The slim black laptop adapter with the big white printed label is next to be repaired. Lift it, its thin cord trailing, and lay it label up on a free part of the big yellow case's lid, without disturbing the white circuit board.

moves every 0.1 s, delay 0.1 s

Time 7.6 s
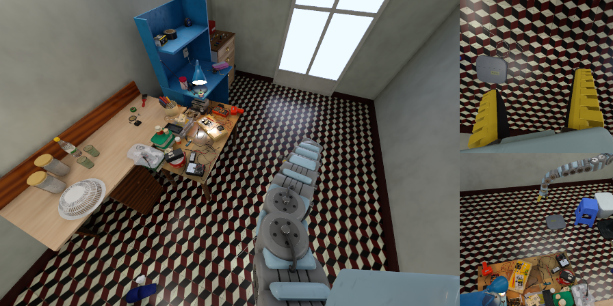C556 R589719368494600505497494600092e566620327

hold
B500498500
B500492500
B500484500
B500476501
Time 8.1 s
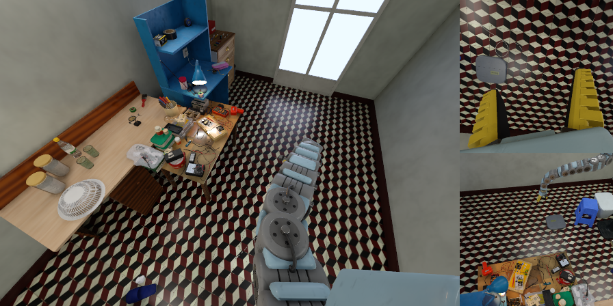C556 R589720368494600505497494600092e566620326

B500469501
B500462501
B500455501
B500450501
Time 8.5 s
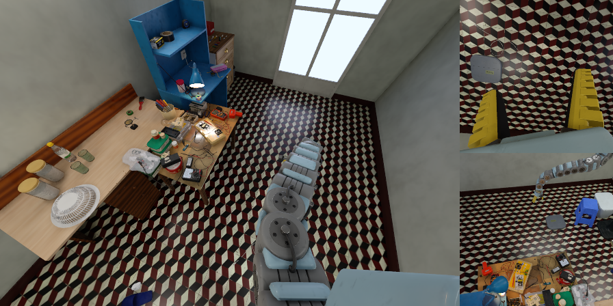C556 R589720368494600505497494600092e565620325

B500445501
B499440501
B499436501
B500433501
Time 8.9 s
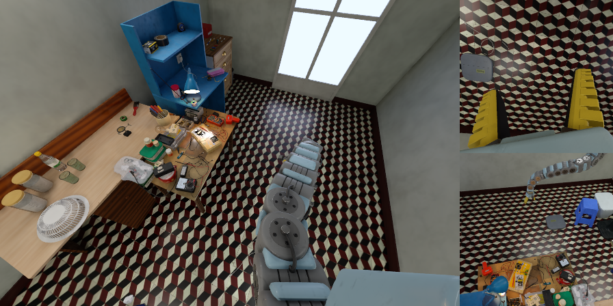C556 R589720368494600505497494600092e565620324

B500431502
B499430502
B499429502
B500430501
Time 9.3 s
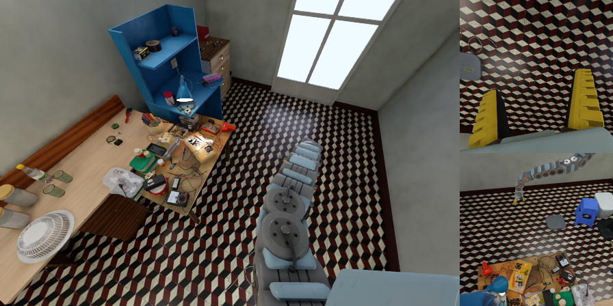C556 R589720368494600505497494600092e564620323

B499432501
B499434501
B500437502
B499441502
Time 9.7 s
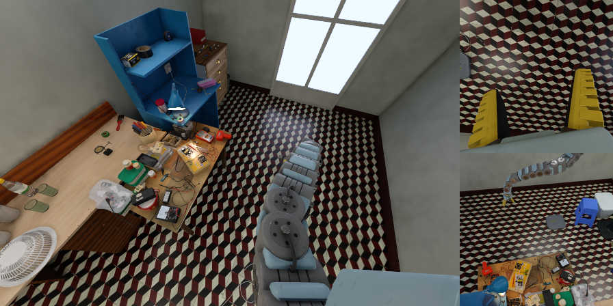C556 R589719368494600505497494600092e565620324

B498445501
B499451501
B500457501
B500463501
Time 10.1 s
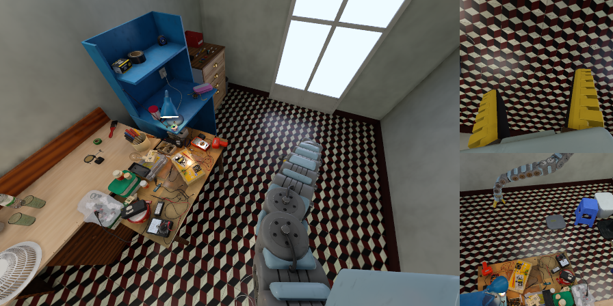C556 R589719368494600505497494600092e565620325

B499470500
B499478500
B500486500
B500493500
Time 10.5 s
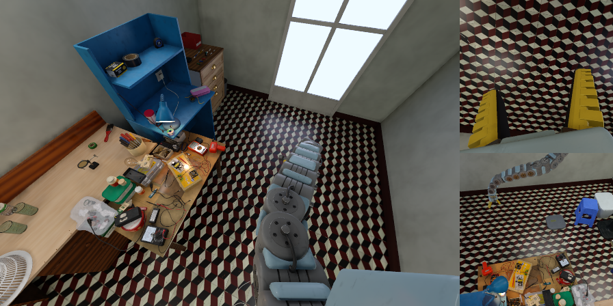C556 R589719368494600505497495600092e566621326

hold
hold
hold
hold
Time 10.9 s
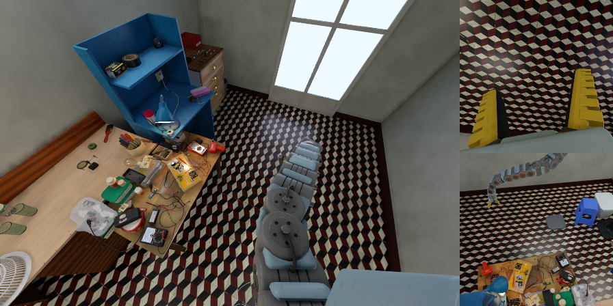C556 R589720368494600505497494600092e566620327

R491503502502501500500
R480505505504503500500
R468506508505505500500
R462505511507506500500
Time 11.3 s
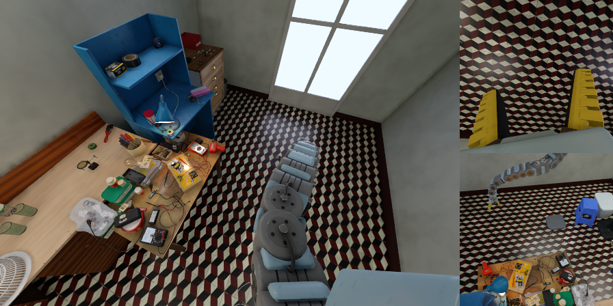C556 R583721369494599510500490600092e564618328

R454503515510507501500
R451502517511508501500
R450499519511509501500e465493505
R450498516510510502500e458498499
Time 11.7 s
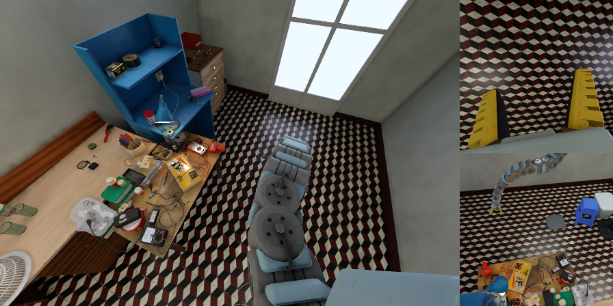C556 R563723376495597524512476596092e554612332

R452497514509510502500
R455497513509510501500
R457495513509510501500
R458496509507510501500
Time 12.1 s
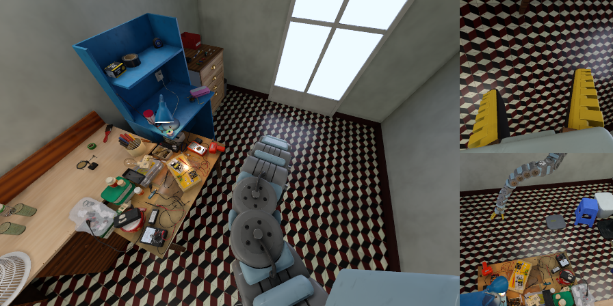C556 R542721382497592538527464589092e536611332

R460495507507510501500
R458494506507511500500
R455494503507513500500
R453492503508514500500
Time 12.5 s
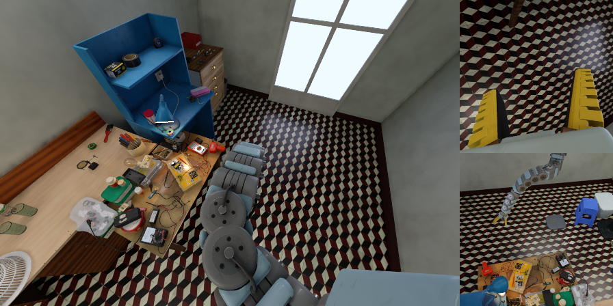C556 R524719385503588547542456579092e516613327

R449492498508515500500
R449490493507517499496
R448489489506517498500
R449487487506517497497
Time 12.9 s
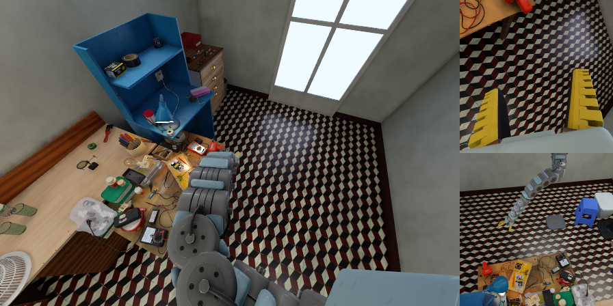C556 R502715382514583554559449562088e491613318

R451485484505517497500
R452483483505516497497e445491482
R453481482505515497500e446492477
R454480479505514497500e448495474
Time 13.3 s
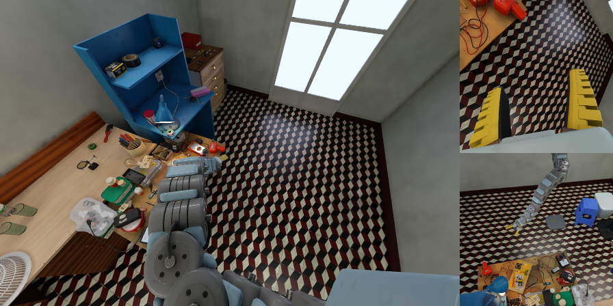C556 R481708375530578555570443543083e467610310

R455477481506514497500e451493475
R454477481506512497495e454491478
R455476482506511498500e458491481
R455476483506510499497e461491482
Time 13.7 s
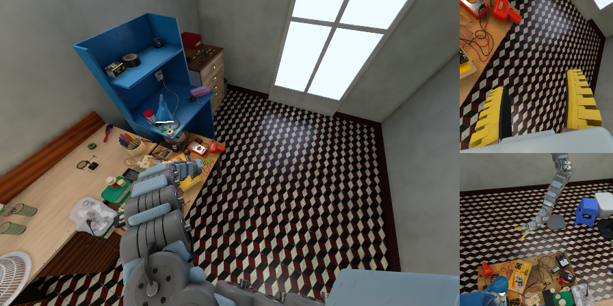C556 R461698366542573554575438524078e447606299

R454476484506509499500e462492481
R454475485506508500497e465493480
R453475485506506501500
R452477486506505502497
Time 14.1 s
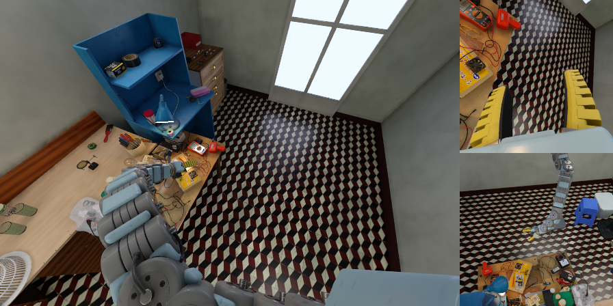C556 R441688358549568554578438509074e431602291

R454480484505505503500
R453479485505503504497
R453480484505502504500
R453481482506502505497
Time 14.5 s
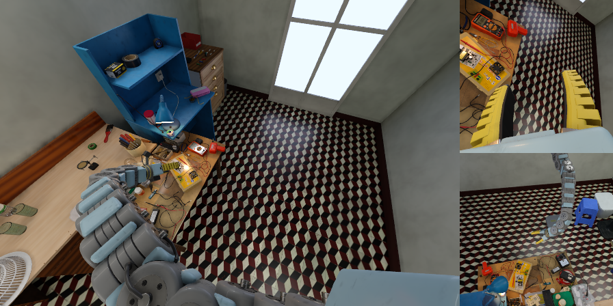C556 R420679351548567556581442500069e420600281

R453482481505501506500
R453482480504500506497
R455484480504499507500
R459487478503499507496e492507482
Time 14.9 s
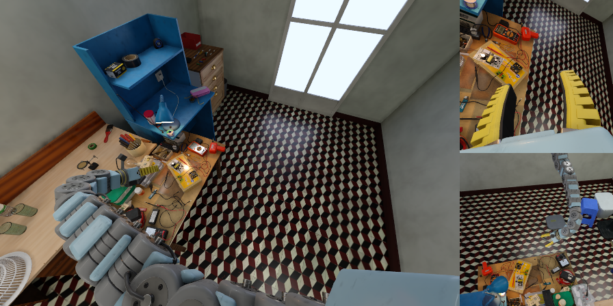C556 R400671341543567560586449495065e412601271

R463487479503499508500e491502484
R467487480502499508497e493499486
R470488481502499508500e492492486
R477490484501499507500e491484486
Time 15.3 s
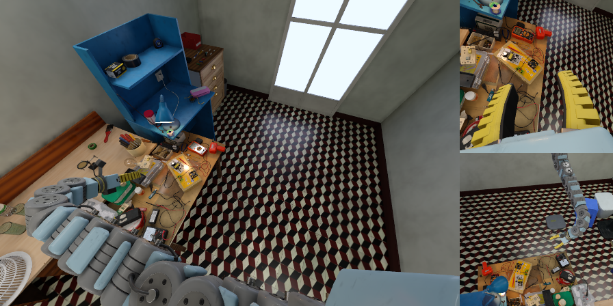C556 R384665332534570563592461495060e409602263

R477489483500499508500e490480485
R478488483501500508500e492479486
R479486481500500510500e493469484
R479482479499501513497e494460483
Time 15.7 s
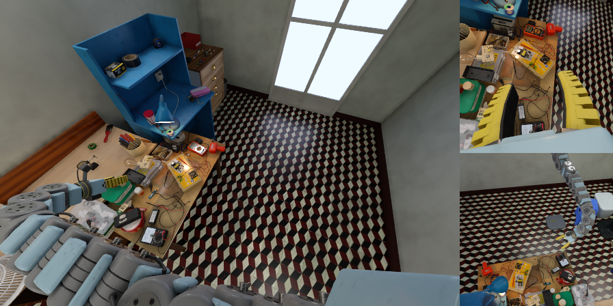C556 R374660324525572564596472495060e405594257

R481480478498502515500e499459482
R488481482498502514500e505467484
R494484486498503512500e508479486
R498487492498503509500e509486490
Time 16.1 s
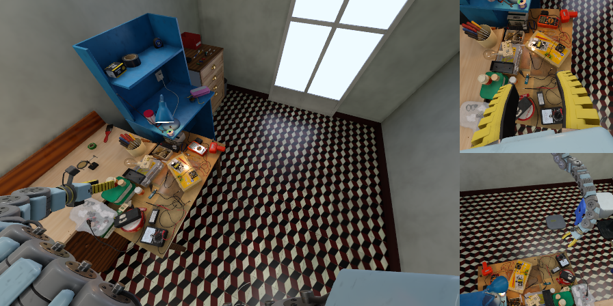C556 R367651316510578561599493493058e405578250

R501492497499502506500e508492494
Re504497497
hold
R499499500500500500500
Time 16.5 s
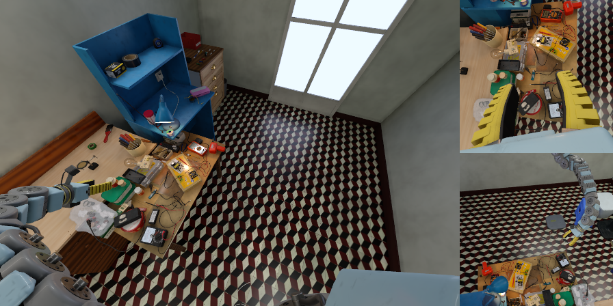C556 R367649314506580560600500490058e408574247

hold
R500500500
hold
R500501500
R500504500e500506499
R500508500e500510499
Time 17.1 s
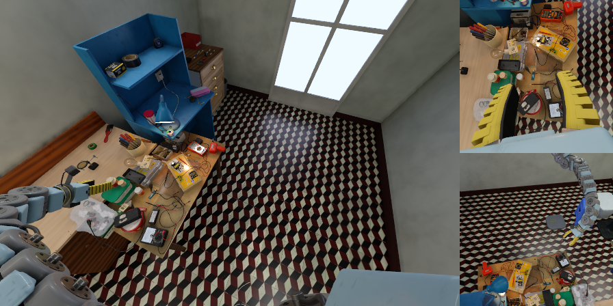C556 R367649314506580560600500490058e408574247

R500511500e500512500
R500514500e500514500
R501517500e500517500
R500519500e500519500
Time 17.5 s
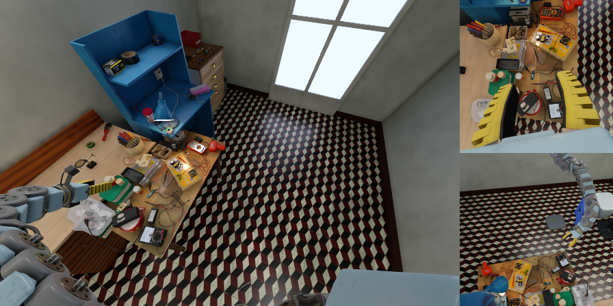C556 R367649314506580560600500490058e408574247

R500523500e500522500
R501526500e500525500
R500523500e500523500
R500521500e500521500
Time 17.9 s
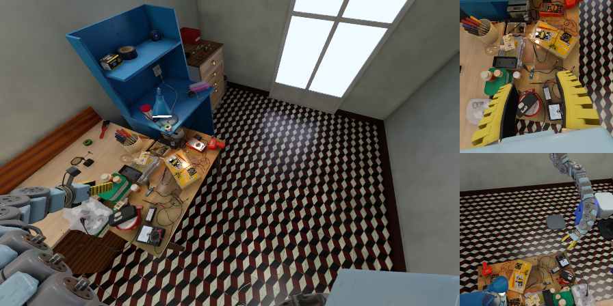C556 R367650314506580560600500490058e408575247

R500520500e500520500
R500520500e500519500
R500518500e500518500
R500517500e500518500
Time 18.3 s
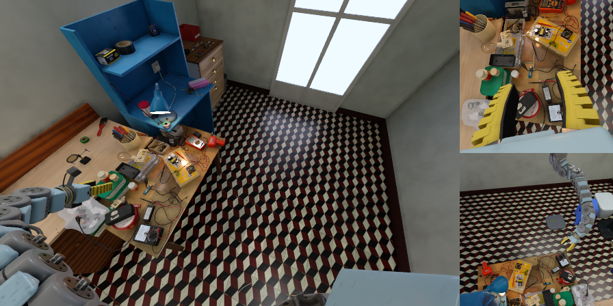C556 R367651314506580560600500490058e408575247

R500519500e500519500
R500518500e500518500
R500517500e500517500
R500518500e500518500
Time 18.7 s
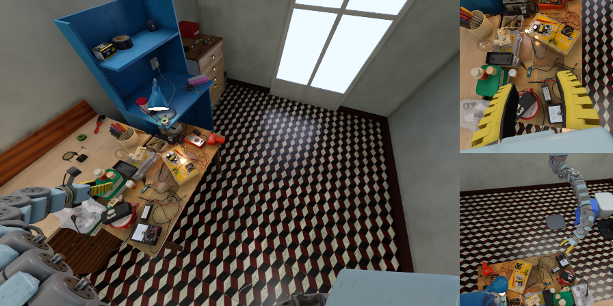C556 R367650314506580560600500490058e408575247

R500517500e500517500
R500516500e500516500
R500515500e500515501
R500519500e501518500
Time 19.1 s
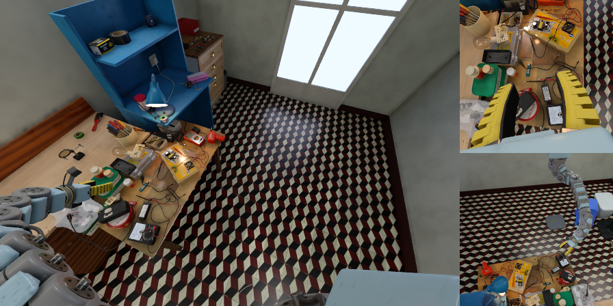C556 R367651314506580560600500490058e408576247

R500522500e500522500
R500521500e500522500
R500521500e500522500
R500523500e500523500
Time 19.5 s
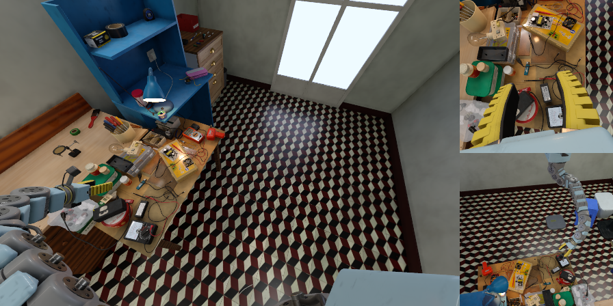C556 R367650314506580560600500490058e408575247

R500522500e500522500
R500521500e500521500
R500520500e500521500
R500521500e500521500
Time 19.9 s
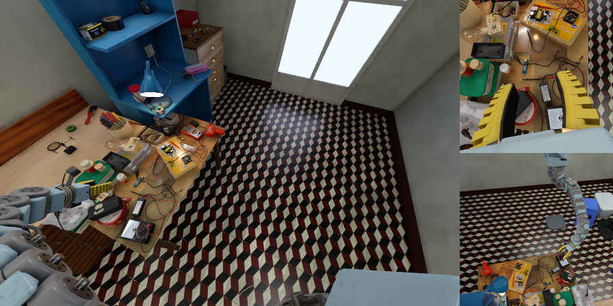C556 R367650314506580560600500490058e408575247

R500521500e500520500
R500518500e500518500
R500518500e500518500
R500518500e500517501
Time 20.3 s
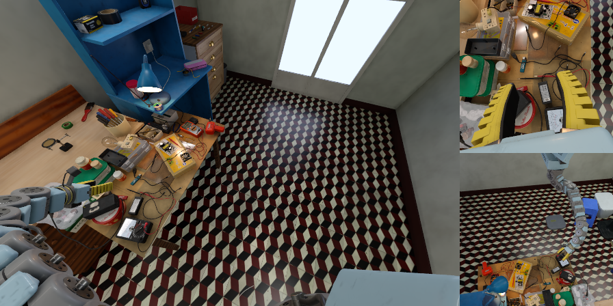C556 R367650314506580560600500490058e408575247

R500520500e500520500
R500521500e500521500
R500519499e500519500
R500519500e500520500
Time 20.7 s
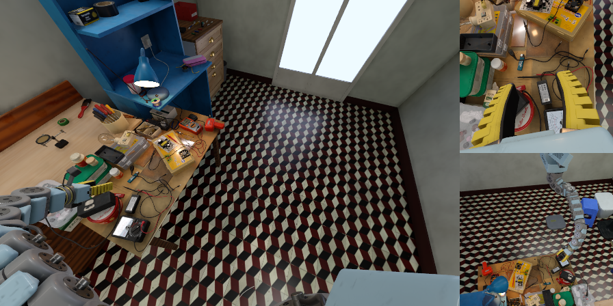C556 R367651314506580560600500490058e408575247

R500521500e500521500
R500520500e500520500
R500520500e500520500
R500519500e500520500
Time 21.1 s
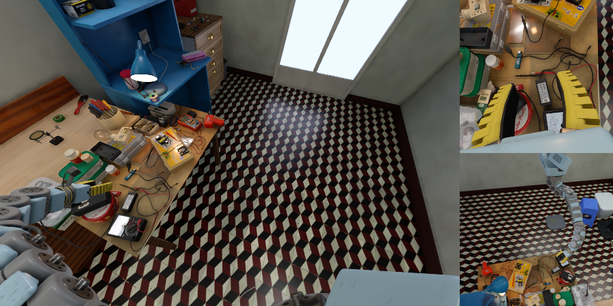C556 R367650314506580560600500490058e408575247

R500520500e500520500
R500520500e500520500
R500519500e500519500
R500517500e500517500
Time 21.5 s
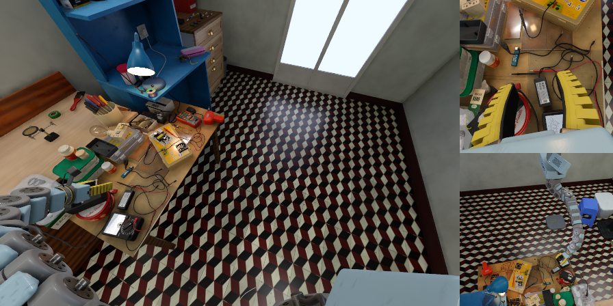C556 R367650314506580560600500490058e408575247

R500514500e501514500
R500510500e501512499
R500507500
hold
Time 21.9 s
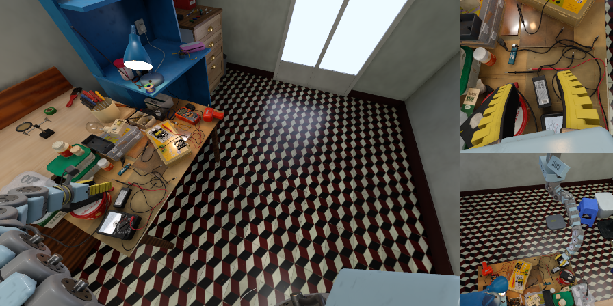C556 R367648314506580560600500490058e408574247

hold
hold
hold
R500503500e500503500
R500510500e500510500
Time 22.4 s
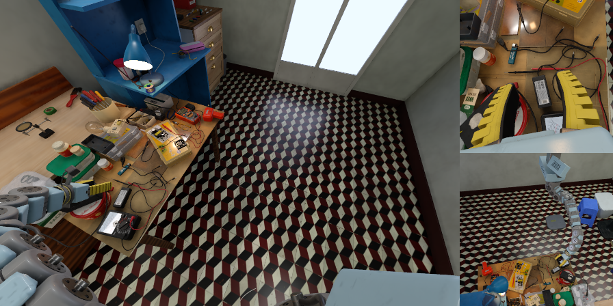C556 R367649314506580560600500490058e408575247

R501518500e500517501
R501524500e500522501
R500526500e499526501
R499523500e500524500
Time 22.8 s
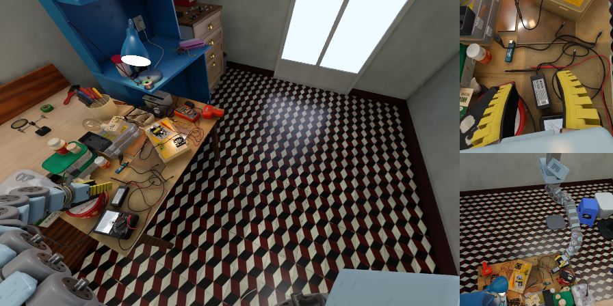C556 R367650314506580560600500490058e408575247

R500521500e500521500
R500517499e500517500
R500509499e500510500
hold
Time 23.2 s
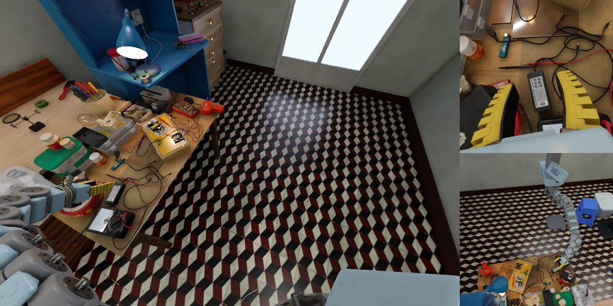C556 R367650314506580560600500490058e408576247

hold
hold
hold
R499507502e500512498
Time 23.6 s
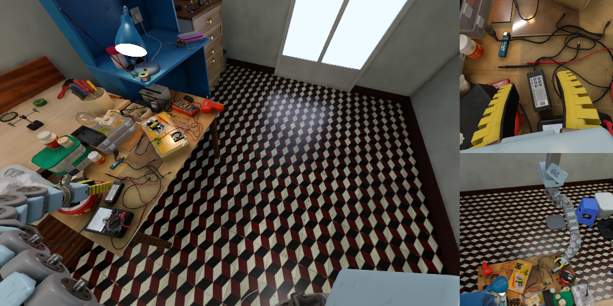C556 R367649314506580560600500490058e408575247

R497514504501500500500
R497526505503500500500
R495533506504500500500
R497536505503500500500
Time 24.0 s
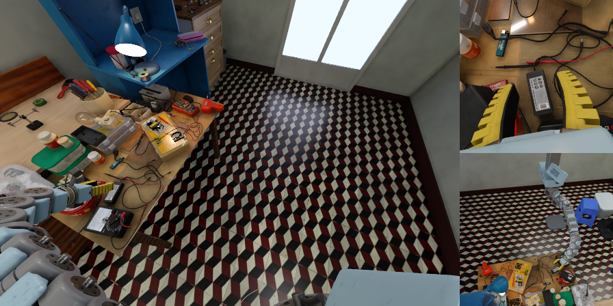C556 R366655315506579561600500490058e407583246

R498535503502499500500
R499529501
R499521500
R500516500
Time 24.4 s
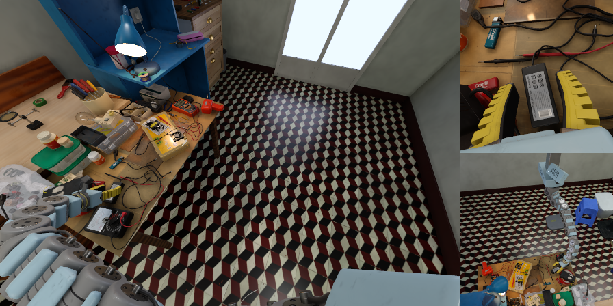C556 R365669317507576564600500490058e406598248

R501511500
R501505500
R500502500
hold
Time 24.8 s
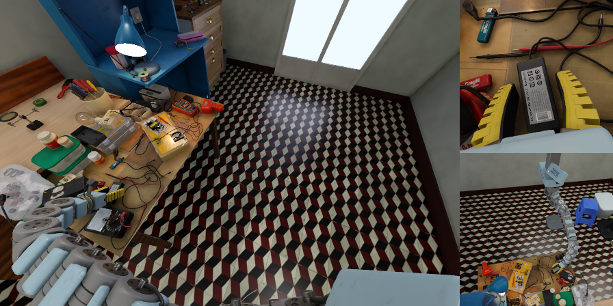C556 R365674317506577564600500490058e407603248

hold
R500500500500500500470
hold
hold
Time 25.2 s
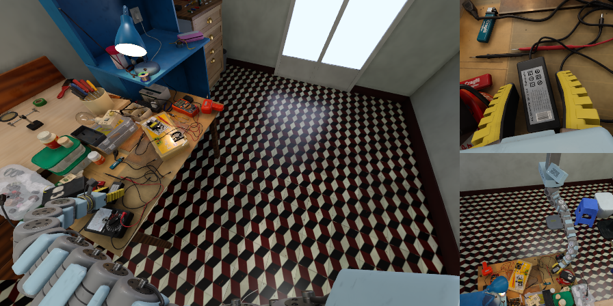C556 R365674317506577564600500491054e407603248

hold
hold
R501500501e502508499
Re505515498
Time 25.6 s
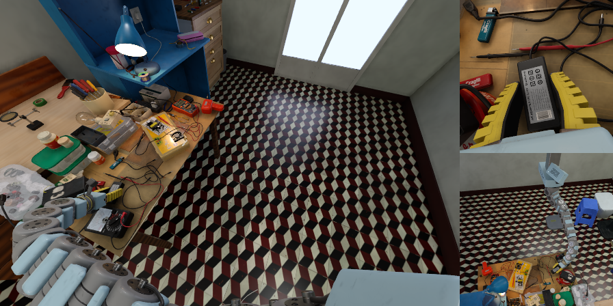C556 R365674317506577564600500491040e407603248

R500500501e505516500
Re504517501
Re505516501
Re505515502
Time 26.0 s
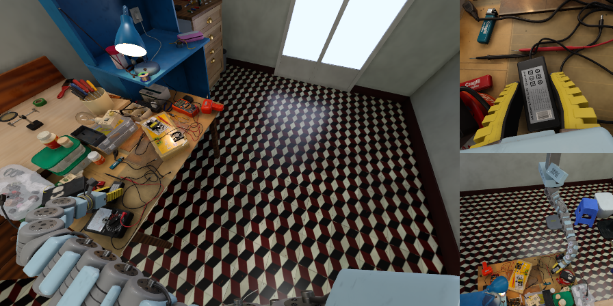C556 R365673317506577564600500491040e409609248

Re506514503
Re504511503
R500500500e503509503
Re503509503
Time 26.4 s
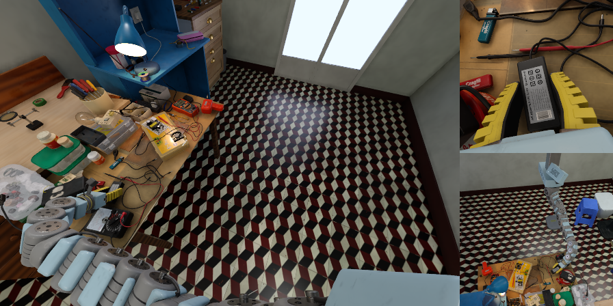C556 R365673317506577564600500491040e411615249

hold
Re502505504
hold
Re502504504
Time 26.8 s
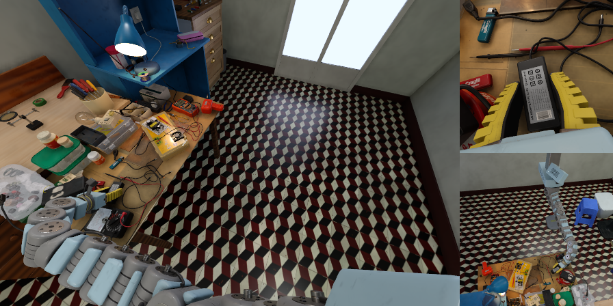C556 R365673317506576564600500491040e412618250

hold
hold
Re501501504
hold
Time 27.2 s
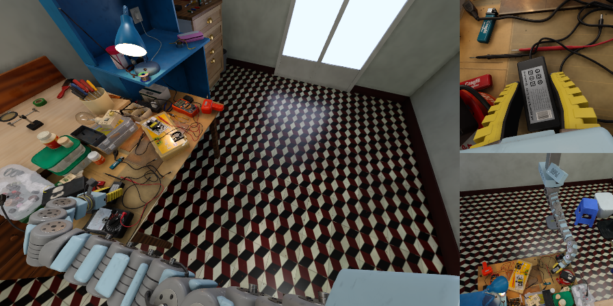C556 R365674317506577564600500490040e413619251

hold
hold
Re502498505
hold
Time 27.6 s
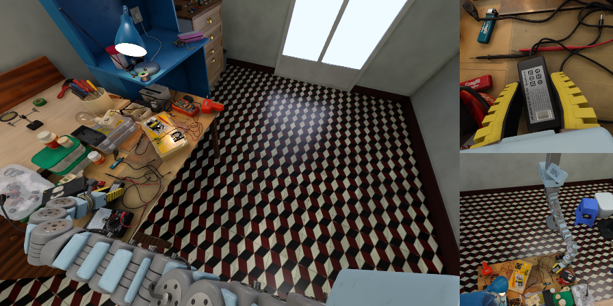C556 R365674317506576564600500490040e413620252

hold
Re501496505
hold
Re501494506
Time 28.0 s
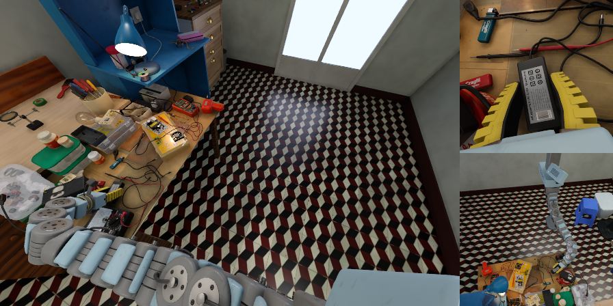C556 R365674317506576564600500490040e414619254

hold
Re501494505
R500494500
R500486500
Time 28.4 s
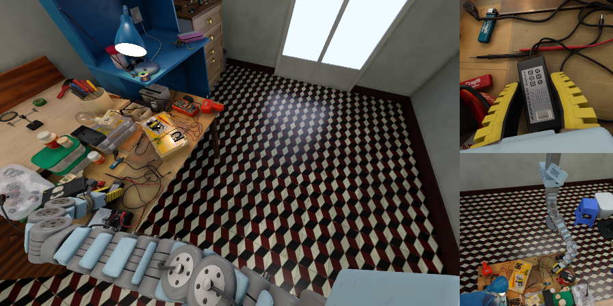C556 R365674317506576564600500490040e414617256

R501474502
R502464506500500500500
R503459515500496500500
R506459526500491499500
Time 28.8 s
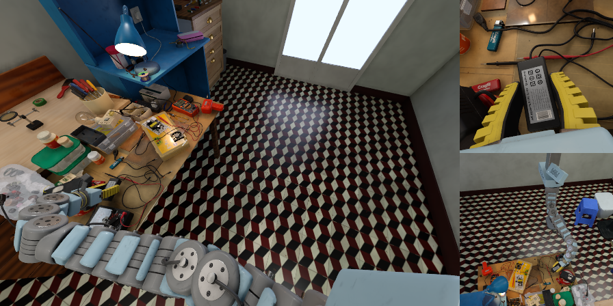C556 R366663318505577564600500491040e416614256

R511468537501489499500
R514478545501489500500
R515486548500489500500
R515490549500488500500
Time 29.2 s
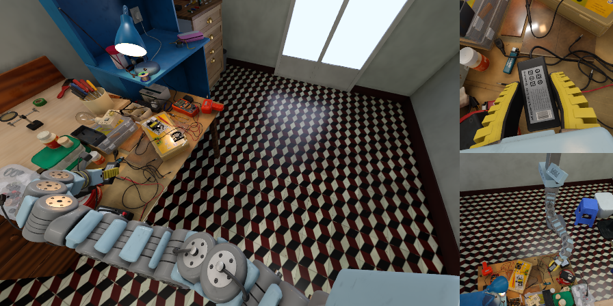C556 R370649333496577564600500506040e421611265

R514492549501488501500
R515493549501488501500
R515492549500488500500
R514491550500488501500
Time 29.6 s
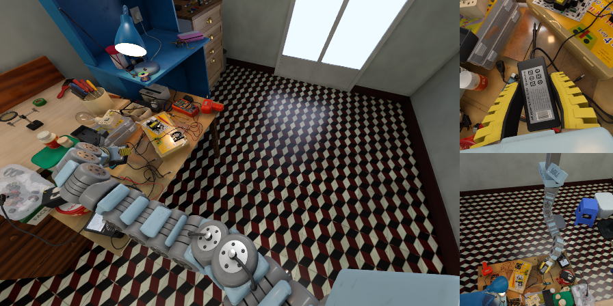C556 R376646354485577563597500523040e430610281

R514492549500488501500
R516494548500488501500
R521499544500488501500
R526509537500488501500e537499534
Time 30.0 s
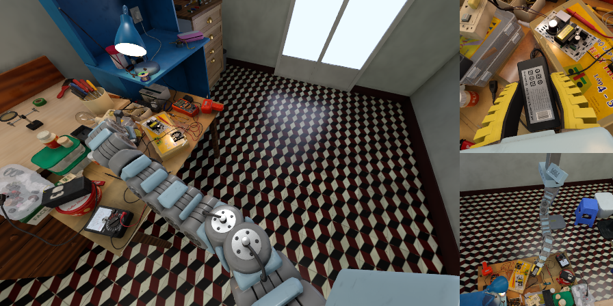C556 R383642376475577559592499540040e442604301

R530520518500489501500
R530528501500489501500
R528531490500490500500e528534489
R527525489500492500500e525525487
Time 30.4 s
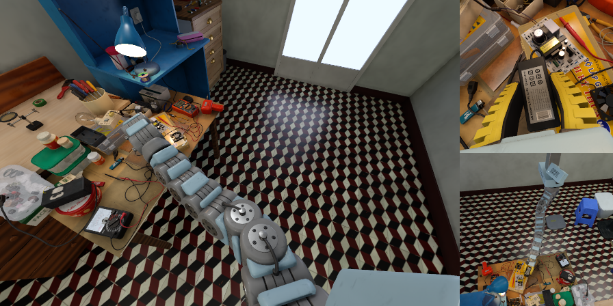C556 R395650385465577554583500555040e456610308

R524515490500493500500e518520484
R522510490499494500500e513516485
R518509490499496500500e508513486
R515506494
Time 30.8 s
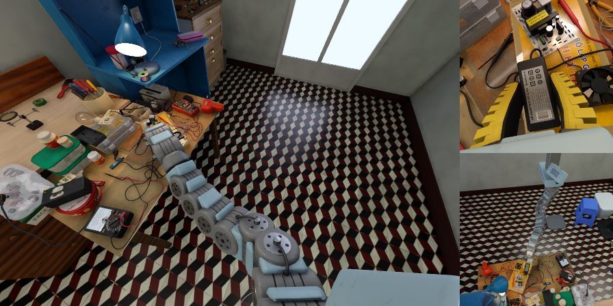C556 R406658380459577549577500564040e465620302

R509507496
R503506498
R501503500
R500501500
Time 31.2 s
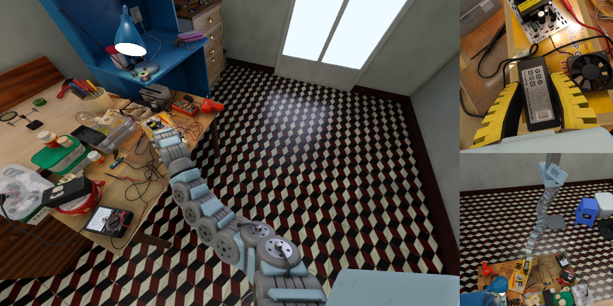C556 R411661378458577549576501565040e466624298

hold
hold
R500501500500500500516
hold
hold
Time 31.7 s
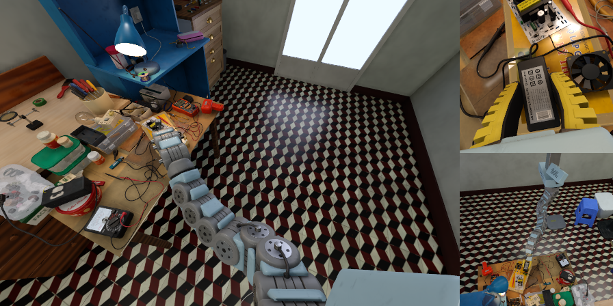C556 R411661378458576549576500565045e466624298

hold
R500497500
R501492499
R503483497
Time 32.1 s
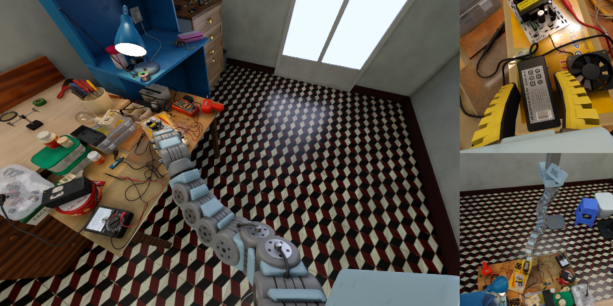C556 R411661378458576549576500565054e466624298

R506472492499500499500
R510464486
R515461479498499498500
R520465475497499497500
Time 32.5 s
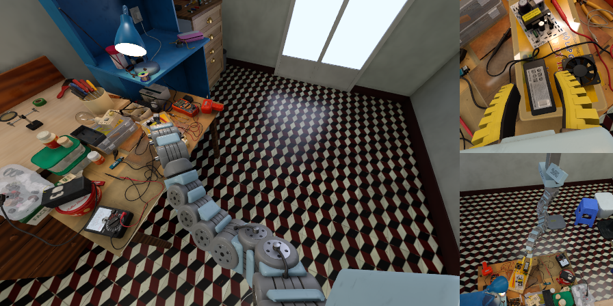C556 R414649375458577549576500565054e464619294

R521468475497500497500e486484483
R518474478497500497500
R512482484498500497500
R507490491498500498500
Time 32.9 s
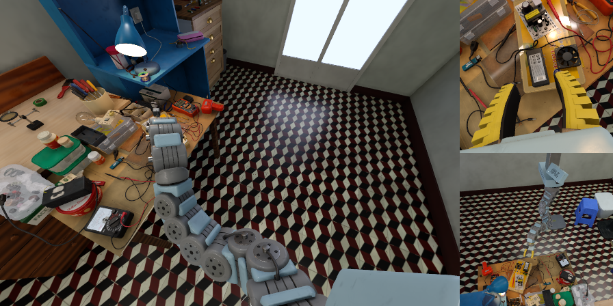C556 R423636365460579546575500566054e459612286

R502496496
R500499499
hold
hold
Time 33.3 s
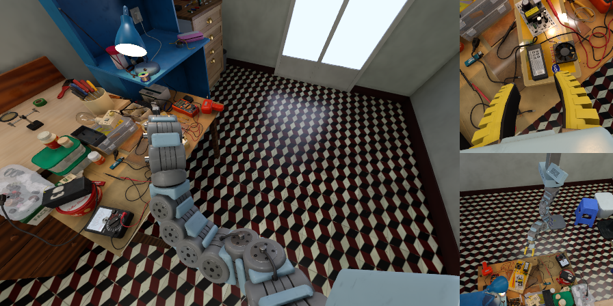C556 R425633362461581545575500566054e458610285

hold
hold
hold
hold
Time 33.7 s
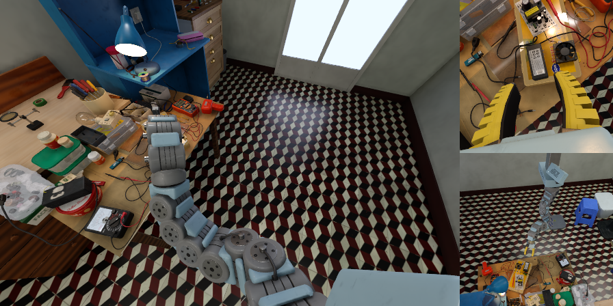C556 R425633362461581544575500566054e458610285

hold
hold
hold
hold
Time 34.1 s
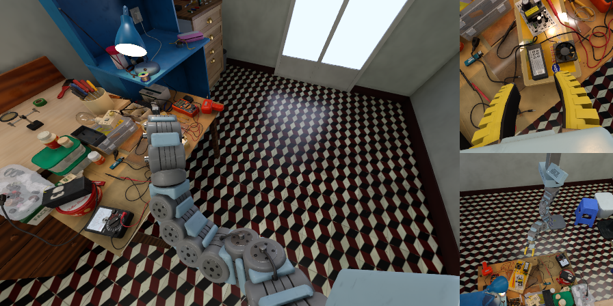C556 R425633362461581544575500566054e458610285

done
